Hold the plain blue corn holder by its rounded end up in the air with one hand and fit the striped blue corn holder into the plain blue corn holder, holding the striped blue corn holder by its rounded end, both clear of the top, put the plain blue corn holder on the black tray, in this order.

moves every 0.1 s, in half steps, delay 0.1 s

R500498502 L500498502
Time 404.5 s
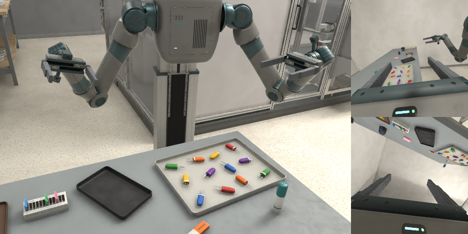C528 R423588467547507412585525547127e407649578 L595586503413507450450498587128e638642594

R506500501497496505500
R516500501492490512500
R534504498488482521500
R550506495485476527500
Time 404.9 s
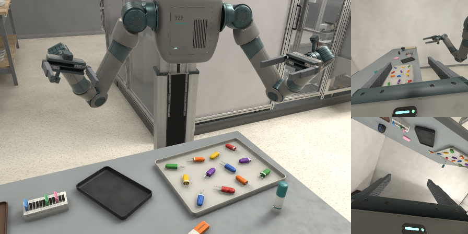C528 R424588467549507413582529549127e407649578 L595586503413507451450498587128e638642594

R568510492481472530500
R579512489480472532500
R588514490480470532500e499498464
R592514489480470534500e496496458
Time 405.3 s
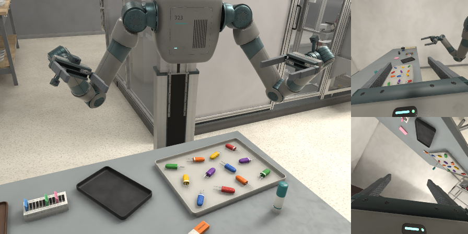C528 R436590465561508421567549556127e405648575 L595586503413507450450498587128e638642594

R592514489480470534500e493492452
R590516490480470534500e491490451
R590516490480470534500
R588516490480470534500
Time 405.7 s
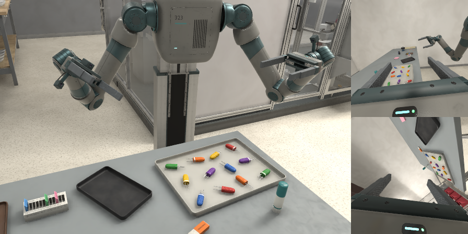C528 R452593463572512432545567559127e405648567 L595586503413507451450498587128e638642594

R590516490480470534500 L498498502
R588518490481470532500
R588518490480470532500
R585518488480470532500e498478425
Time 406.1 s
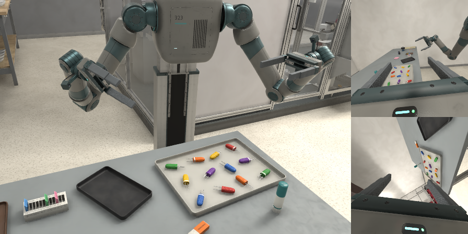C528 R465596461579519442523579557127e402645558 L595586503413507450450498587128e638642594

R585518488480470534500e502476420
R588518490480470534500
R585518488480472534500
R585518488480472534500
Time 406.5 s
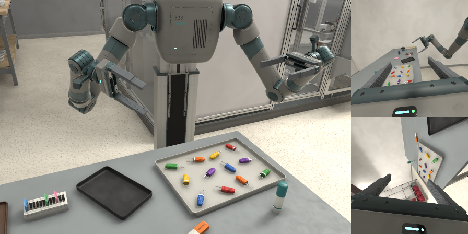C528 R482600458584530455494588548127e402641545 L595586503413507450450498587128e638642594

R583518489480472534500
R583518489480470534500
R583518489480470532500e536468408
R583518489480470532500e544468408
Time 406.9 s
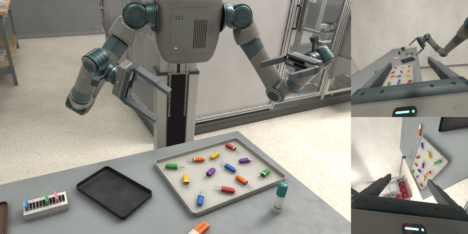C528 R496603455583543465469589534127e404635530 L595586503413507450450498587128e638642594

R583518489480470532500e551466411
R581518487480470534500e555462413
R579518485480472534500
R581518487480472534500
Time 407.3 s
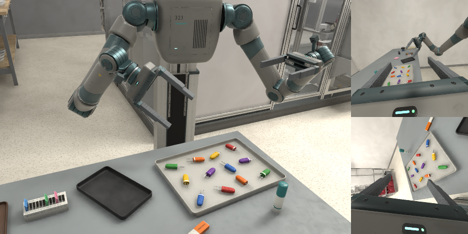C528 R510607453579555474447584516127e412629515 L595586503413507450450498587128e638642594

R581518487480472534500
R581518485480470534460
R579518485480470532460
R579516485480470532460
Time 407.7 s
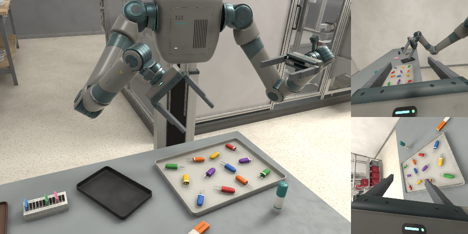C528 R524611450571568479430572496095e423622501 L595586503413507450450498587128e638642594

R576518484480472532460
R576520484480472534460
R574526484480470534475
R572530483478470533500
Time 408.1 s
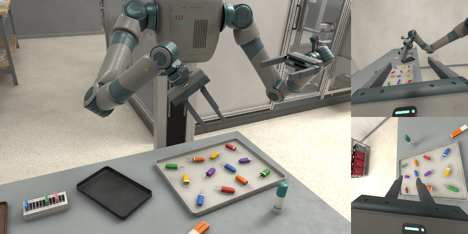C528 R538614447560578482420555476047e436615491 L595586503413507450450498587128e638642594

R566540482478470533500
R560550481478472533500
R548562483480472534500
R534572484480472534500
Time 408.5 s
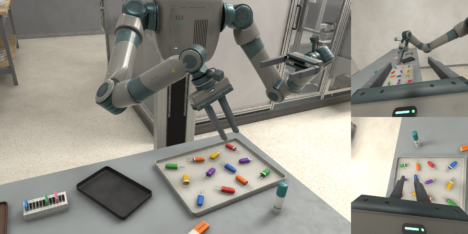C528 R549622443547587482417535456034e449608484 L595586503413507450450498587128e638642594

R518576487480470532500
R508574486480470532500
R500562490481472530500
R499546492483476528500
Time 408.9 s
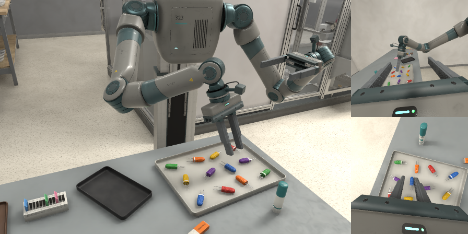C528 R553635441532592479422513439034e457605482 L595586503413507451450498587128e638642594

R497528496487484519500
hold
hold
R496498501498498500500
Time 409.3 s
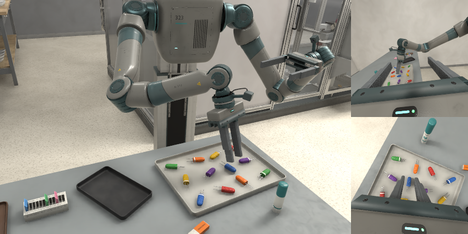C528 R553640440524594475427501431034e460604482 L595586503413507451450498587128e638642594

hold
hold
R500516500
R502534498
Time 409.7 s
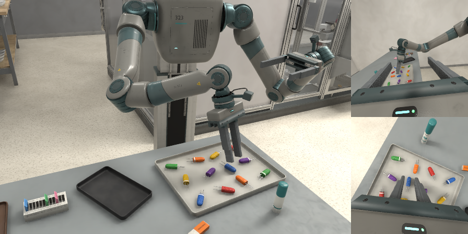C528 R553640440525594474428500431034e460604481 L595586503413507451450498587128e638642594

R503550495
R503552495
R501542496
R502530498
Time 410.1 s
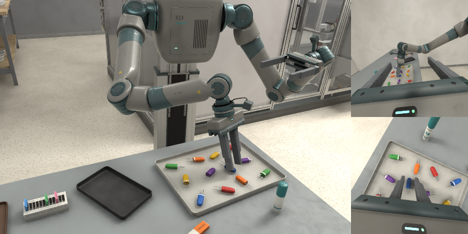C528 R554648439524594475428500431034e460607483 L595586503413507451450498587128e638642594

R500516500
hold
hold
R496498501500500500466
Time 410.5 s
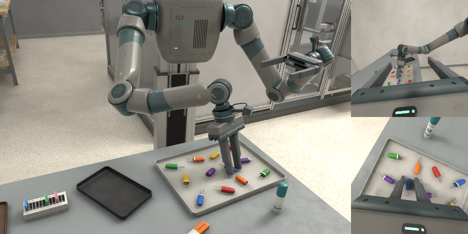C528 R554651438525594475428500431034e460609484 L595586503413507451450498587128e638642594

hold
hold
hold
R498498502
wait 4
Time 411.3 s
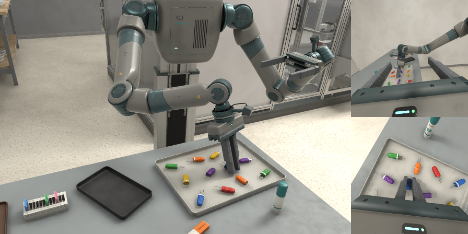C528 R554651439524594475428500431017e460609484 L595586503413507451450498587128e638642594

R496496503
hold
R496496503
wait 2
R498490502 L490502490503496495500
R498480502 L479508475509492492500
R500464502505502493500 L463516452516486487500
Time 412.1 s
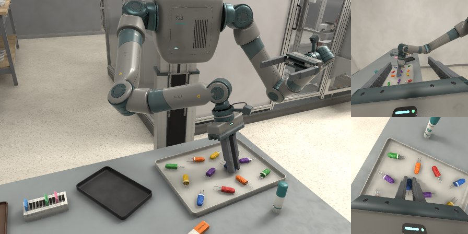C528 R554650439524594475428500431017e460609484 L594586502414508450449497586128e638642594

R503450504513502483500 L449522432520484486500
R501438506522504474500 L433528413521482484500
R500428510524504467500 L425530400523480482500e497482405
R490426514528506462500 L419532393523480482500
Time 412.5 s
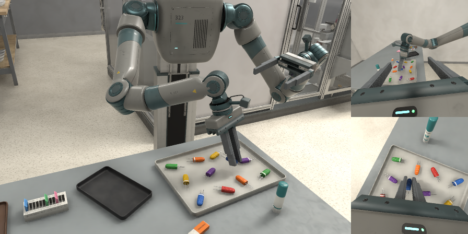C528 R555642439533593481427513433017e459607483 L586591490420521444442492581128e640639587

R483426517528506462500 L417532391523480482500
R473428521530506462500 L417532391523480482500
R466432523528504462500 L417532391521480482500
R458438524530504462500 L419532393521478482500e438476373
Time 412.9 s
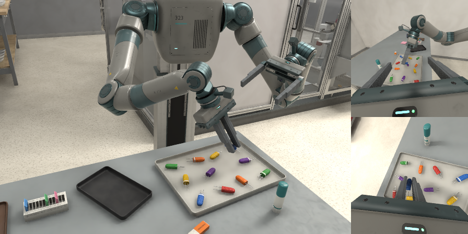C528 R552630442552585494430539440017e451609484 L572597472429537440432488573128e637636568

R452442525529506460500 L419532393523478482500e428474373
R448448528530506462500 L419532393523480482500e420468374
R444450529528506462500 L419530393523480482460
R444454529528504462500 L419530393523480482460
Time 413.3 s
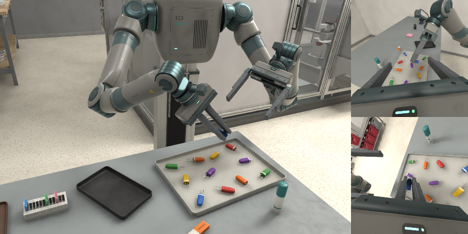C528 R545622446568573504439560449017e441614489 L560602456439550438424487564128e626632547

R442454529530504462500 L419532393523480482460
R442454529530504462500 L420532395523480482460
R442454527530504462500 L420532395521480482460
R442454529528504462500 L420530397521480482485
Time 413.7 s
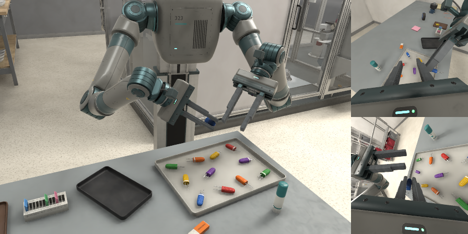C528 R534613451584553513455582464017e431620496 L545608435453566441416487552038e612623529

R442454527527506460500 L422532396521480480500e389428415
R442454527530506462500 L424538398523480482500
R442454525530506462500 L425548404523480482500e395412428
R446454524530504462500 L435566412521480482500e419402436
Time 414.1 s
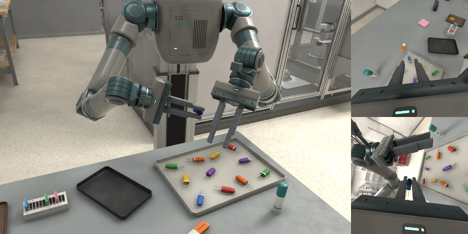C528 R524606455594530517474594480017e423627505 L531614417467578446409490541034e594611514

R451458521528504462500 L451584424521480482500e427404446
R462464517524504465500 L473598442521480482500e435416459
R474474513521504472500 L489602463521480482500e438430471
R485484509513502481500 L501586482517482485500e445442476
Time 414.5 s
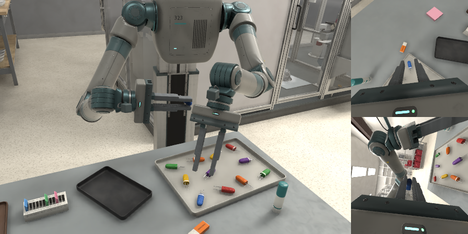C528 R516599458598507517494600496017e420633515 L523629404481587455405495530034e581596504

L506562491514484487500e448454483
R501494504 L506534499509490492500
hold
R503496504500500500500
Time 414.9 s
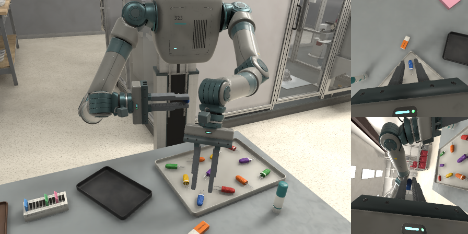C528 R514598458599500517500600500017e421636518 L523639402491591461402500522034e573588501

R503498504 L503498504
hold
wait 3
R505498503 L503496504
hold
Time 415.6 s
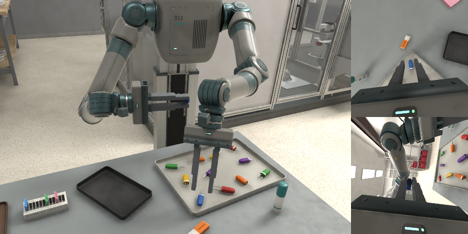C528 R514598458599500517500600500017e421636518 L523640402492592461402500521034e573588501

L503496506
hold
hold
hold
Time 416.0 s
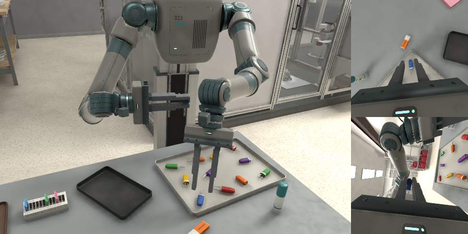C528 R515598458599500517500600500017e421636518 L523640402492592461402500521034e573588501

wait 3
L498514500
L497532496
L495548495e475494496
L495550493
L495540495
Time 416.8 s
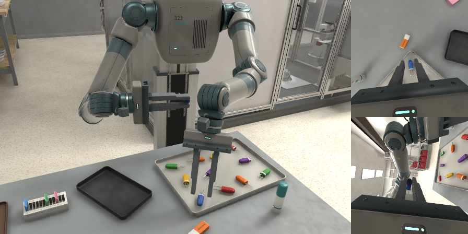C528 R515598458599500517500600500017e421636518 L523644402492592461402500521034e571588502

R503498504 L498528498
hold
L500506502
hold
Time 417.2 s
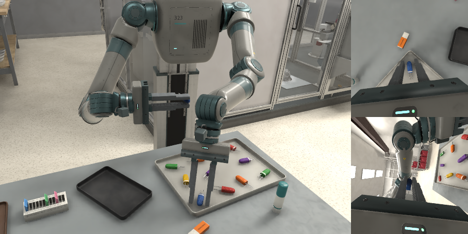C528 R515598458599500517500600500017e421636518 L522650400492592461402500521034e569588502

L501498504500500500466
hold
hold
hold
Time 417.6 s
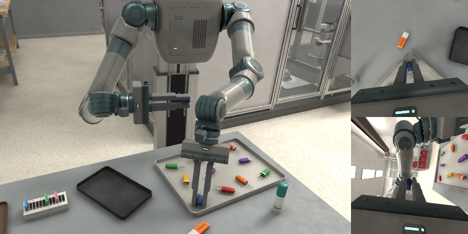C528 R515598458599500517500600500017e421636518 L522651400492592461402500521017e568588502

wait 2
L503492504
L503484504498502500500
L502470502492508499500
L502458500485514497500
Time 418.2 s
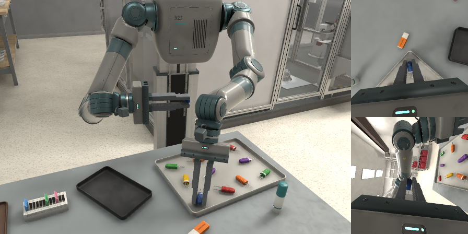C528 R515598458599500517500600500017e421636518 L522649400491592461402500522017e569588502

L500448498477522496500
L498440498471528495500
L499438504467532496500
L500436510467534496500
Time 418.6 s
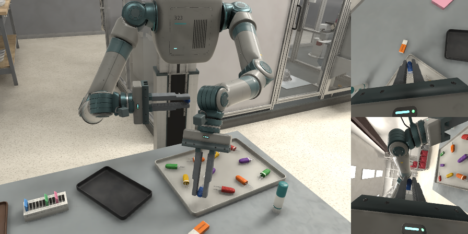C528 R515598458599500517500600500017e421636518 L521641399488586450406507534017e578590502

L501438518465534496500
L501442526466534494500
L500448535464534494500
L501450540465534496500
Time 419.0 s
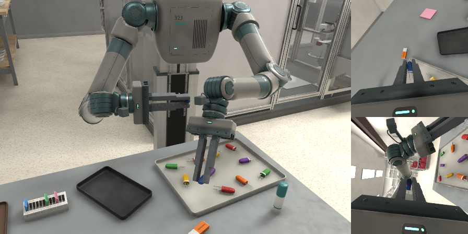C528 R515598458599500517500600500017e421636518 L522632402481576438413517547017e592594505

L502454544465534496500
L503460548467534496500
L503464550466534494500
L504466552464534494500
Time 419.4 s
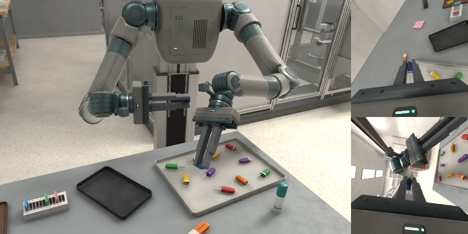C528 R515598458599500517500600500017e421636518 L522624409468561428426532559017e606599511

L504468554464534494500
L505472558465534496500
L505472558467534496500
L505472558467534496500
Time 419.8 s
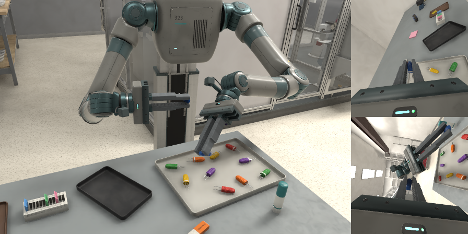C528 R515598458599500517500600500017e421636518 L522619418455547424440547564017e619603518

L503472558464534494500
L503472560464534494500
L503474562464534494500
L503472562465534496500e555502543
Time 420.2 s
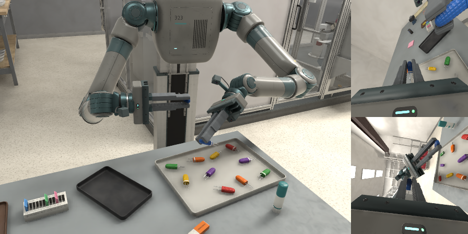C528 R515598458599500517500600500017e421636518 L523614428442533426454562563017e630604525

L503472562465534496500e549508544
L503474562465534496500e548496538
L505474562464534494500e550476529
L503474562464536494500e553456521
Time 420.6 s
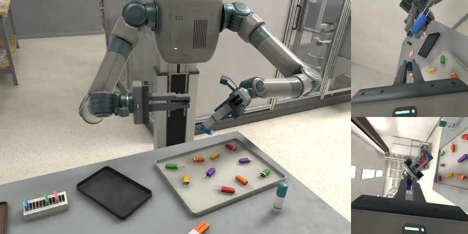C528 R515598458599500517500600500017e421637518 L523610437430522432466574558017e639605533

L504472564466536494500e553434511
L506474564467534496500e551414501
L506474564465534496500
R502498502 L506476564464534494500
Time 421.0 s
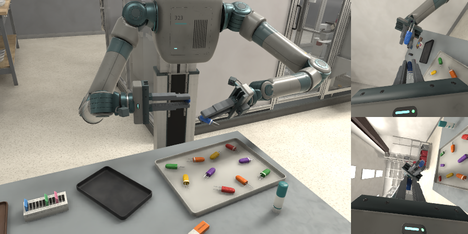C528 R515598458599500517500600500017e421636518 L524606447418511443480586547017e647597536

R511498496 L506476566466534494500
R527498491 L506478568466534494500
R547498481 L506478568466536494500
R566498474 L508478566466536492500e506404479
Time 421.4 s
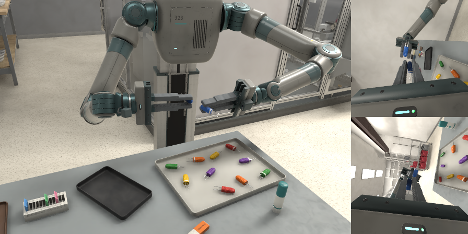C528 R518598457599500517500600500017e422636517 L525602459408503460490595528017e654582535

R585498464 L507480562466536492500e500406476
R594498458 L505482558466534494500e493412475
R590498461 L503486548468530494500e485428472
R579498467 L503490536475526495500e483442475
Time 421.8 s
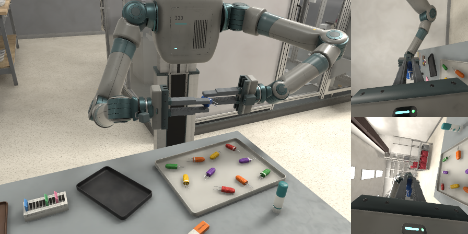C528 R530598452599500517500600500017e432635510 L526599468403500477497599512017e655567532

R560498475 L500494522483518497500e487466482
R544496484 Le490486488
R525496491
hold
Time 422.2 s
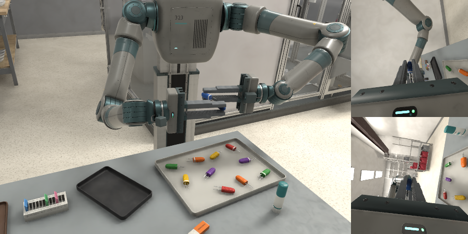C528 R542598446599500517500600500017e441633505 L527598472401500489500600500017e653560529

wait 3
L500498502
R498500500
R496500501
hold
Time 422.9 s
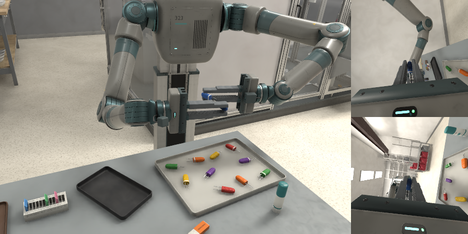C528 R543598446599500517500600500017e442633505 L527598472401500489500600500017e653560529

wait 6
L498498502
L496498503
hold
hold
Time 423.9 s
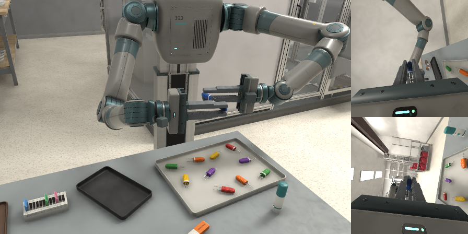C528 R542598446599500517500600500017e442633505 L527598472401500489500600500017e653560529

hold
L498498500498504502500
L498496500497510505500
L498496498494518509500
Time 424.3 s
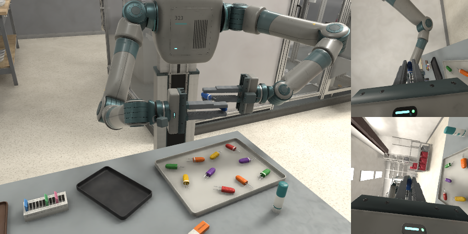C528 R542598446599500517500600500017e442633505 L526598472401499489499600500017e652561529

L499496496494522511500
L499496496494522511500
L500496498496520511500
L505496493
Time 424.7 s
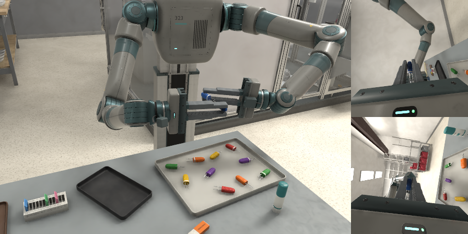C528 R542598446599500516500600500017e442633505 L526597471400493502493600497017e648562524

L508498486
L513498481
L511498482
L508498486
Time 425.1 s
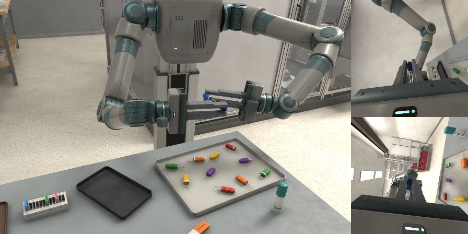C528 R542598446599500517500600500017e442633505 L528597469401490506490599497017e644563522

hold
hold
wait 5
L500498502
L504500499500502498500
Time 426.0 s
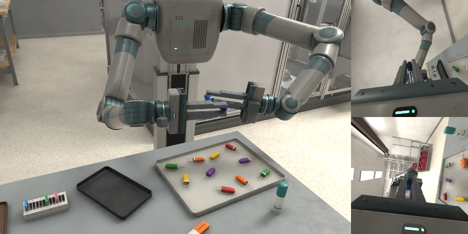C528 R542598446599500517500600500017e442633505 L529597467401490506490599497017e644563521

L506500497
L505498495
L505498493
L506498491
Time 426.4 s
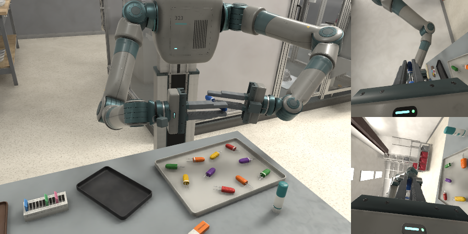C528 R542598446599500517500600500017e442633505 L529598467401491507491600497017e643562521

L508498490
L508498490
L506498491
L506498489
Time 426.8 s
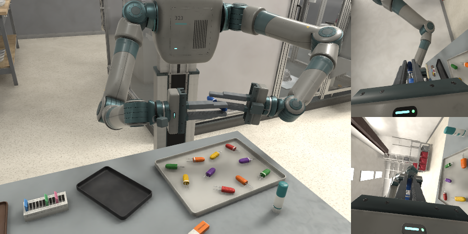C528 R542598446599500516500600500017e442633505 L531597465401491507491600497017e643562520

L508498486
L510498486
L510498486
R499498504 L508498488
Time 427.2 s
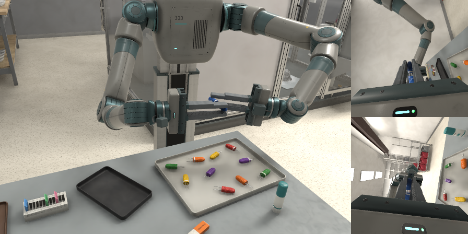C528 R542598445599500516500600500017e442633505 L532597463401491507491600497017e642562520

L510500486
L511500484
L511498484
L511498484
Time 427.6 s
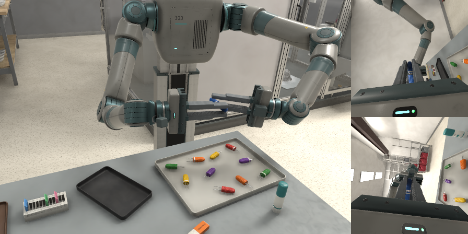C528 R542598445599500515500600500017e442633505 L533598461401491508491600497017e641563519

hold
hold
L504498497
L502498502
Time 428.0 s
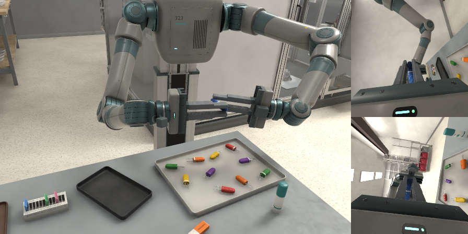C528 R542598445599500515500600500017e442633505 L533598460401491508491600497017e640563518

L499498504
L497498507
L498498509
hold
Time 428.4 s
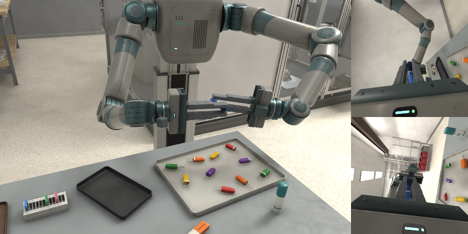C528 R542598445599500516500600500017e442633505 L533598461401491507491600497017e641563519

hold
hold
L499498504500500500528
hold
hold
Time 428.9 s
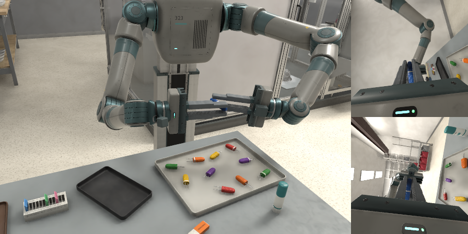C528 R542598446599500517500600500017e442633505 L533598461401491506491600497017e642563519

hold
L500498502
L514500501
R498498502 L535502500
R491502498498502509500 L569504497
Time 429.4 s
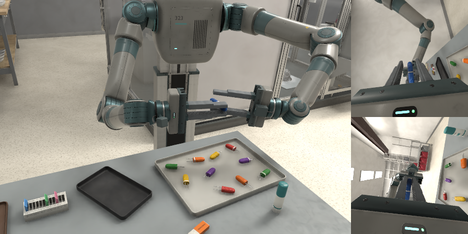C528 R542598446599500517500600500017e442633505 L533598461401491507491600497045e642563520

R480508491493502518500 L595506497
R462518481487504529500 L595506499
R444524472485506537500 L577504500
R426530463483508542500 L547502501e505496505
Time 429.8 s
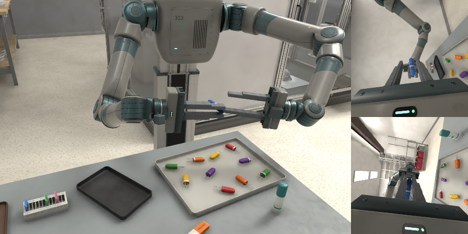C528 R540600444598509515492600497017e438630503 L547599460401491506491600497045e646563523

R415534457482508544500 Le498498498
R408534452482506544500
R403536451482506546500
R403536451484506546500
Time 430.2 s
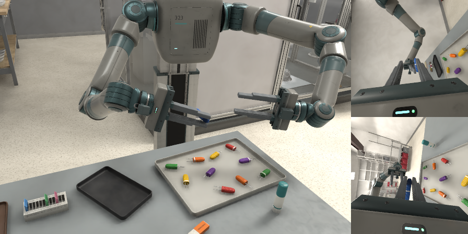C528 R526605437594534509467594488017e427621498 L552599460401491506491600497045e648562524

R403534451482508546500
R403534451482508544500
R401534451482508544500
R401532449482508544500
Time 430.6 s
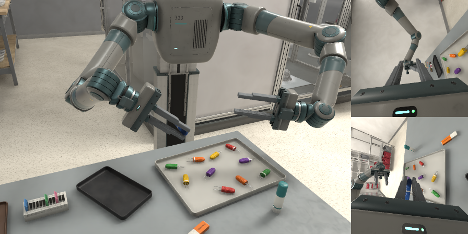C528 R510612428582557501444580481017e418610495 L552599460401491506491600497045e648562524

R401530449482508546500
R399530449482508546500
R399532449482508546500
R399532449482508544500
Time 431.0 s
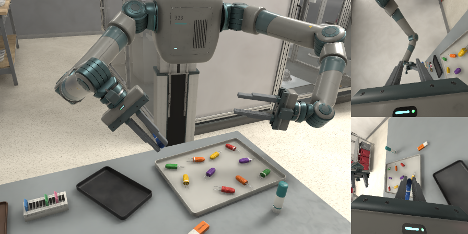C528 R493618419564576491424561476017e412602493 L552599460401491507491600497045e648562524

R401536451482508544500
R406544452482508544500
R411554457482508544500
R422568464482506546500 L500498502
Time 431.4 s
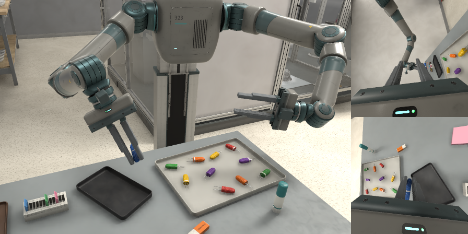C528 R476624411542588480411537475017e408597492 L552599460401491507491600497045e648562524

R436578471482506544500
R458588479483506540500
R473592489486506535500
R489582496
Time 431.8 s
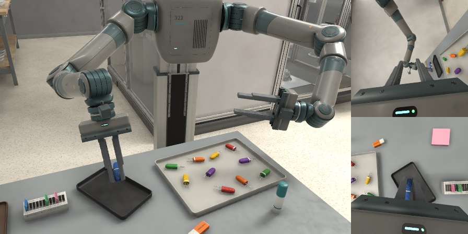C528 R465637405518594470404511476017e407597493 L552599460401491506491600497045e648562524

R496564501494502511500
R498540502497502505500
R499526504
hold
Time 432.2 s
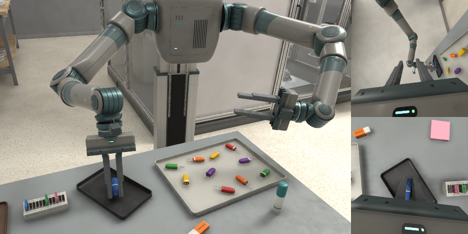C528 R463650404508594466403500478017e408602495 L552599460401491506491600497045e648562524

R500504502
hold
hold
hold
R500498502500500500511
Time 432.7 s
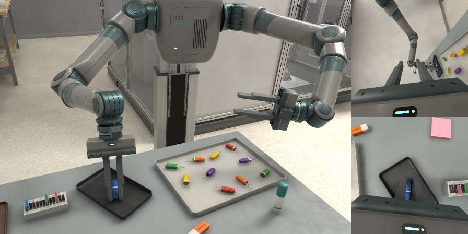C528 R463651404508594466402500478017e408603495 L552599460401491506491600497045e648562524

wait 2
R500498502
R500496502
R499476506
R498450511
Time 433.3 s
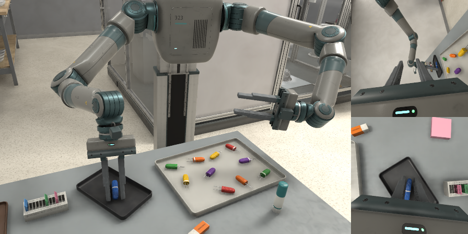C528 R463651404508594466402500478028e408603495 L552599460401491506491600497045e648562524

R497414517
R496386523500500500532e487452482
R495376525e486446480
R496384523
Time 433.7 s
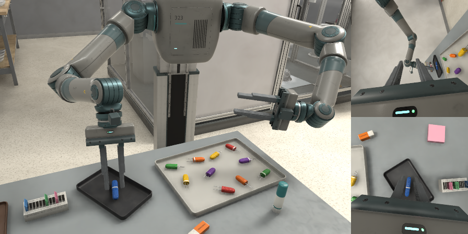C528 R463640406508594465402500478044e406598494 L552599460401491507491600497045e648562524

R497420517
R499456508
hold
hold
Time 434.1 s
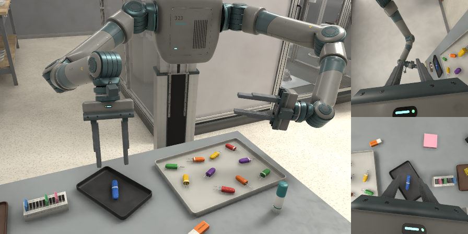C528 R462625409507594465402500478060e404592492 L552599460401491507491600497045e648562524

hold
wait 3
R503496504
hold
hold
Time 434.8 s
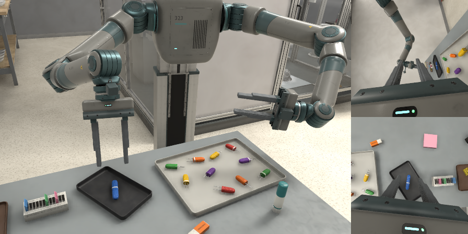C528 R462624409508594466402500478060e404592492 L552599460401491507491600497045e648562524

hold
hold
R500498502
hold
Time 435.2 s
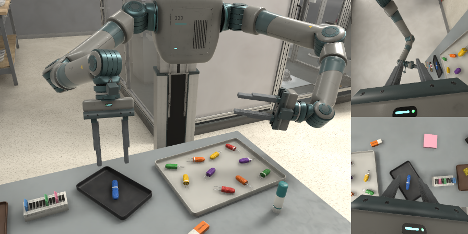C528 R462624409508594466402500478060e404592492 L552599460401491506491600497045e648562524

hold
hold
hold
hold
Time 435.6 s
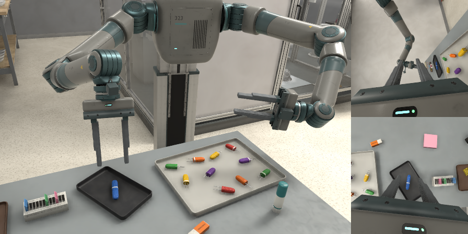C528 R462624409508594466402500478060e404592492 L552599460401491506491600497045e648562524

done
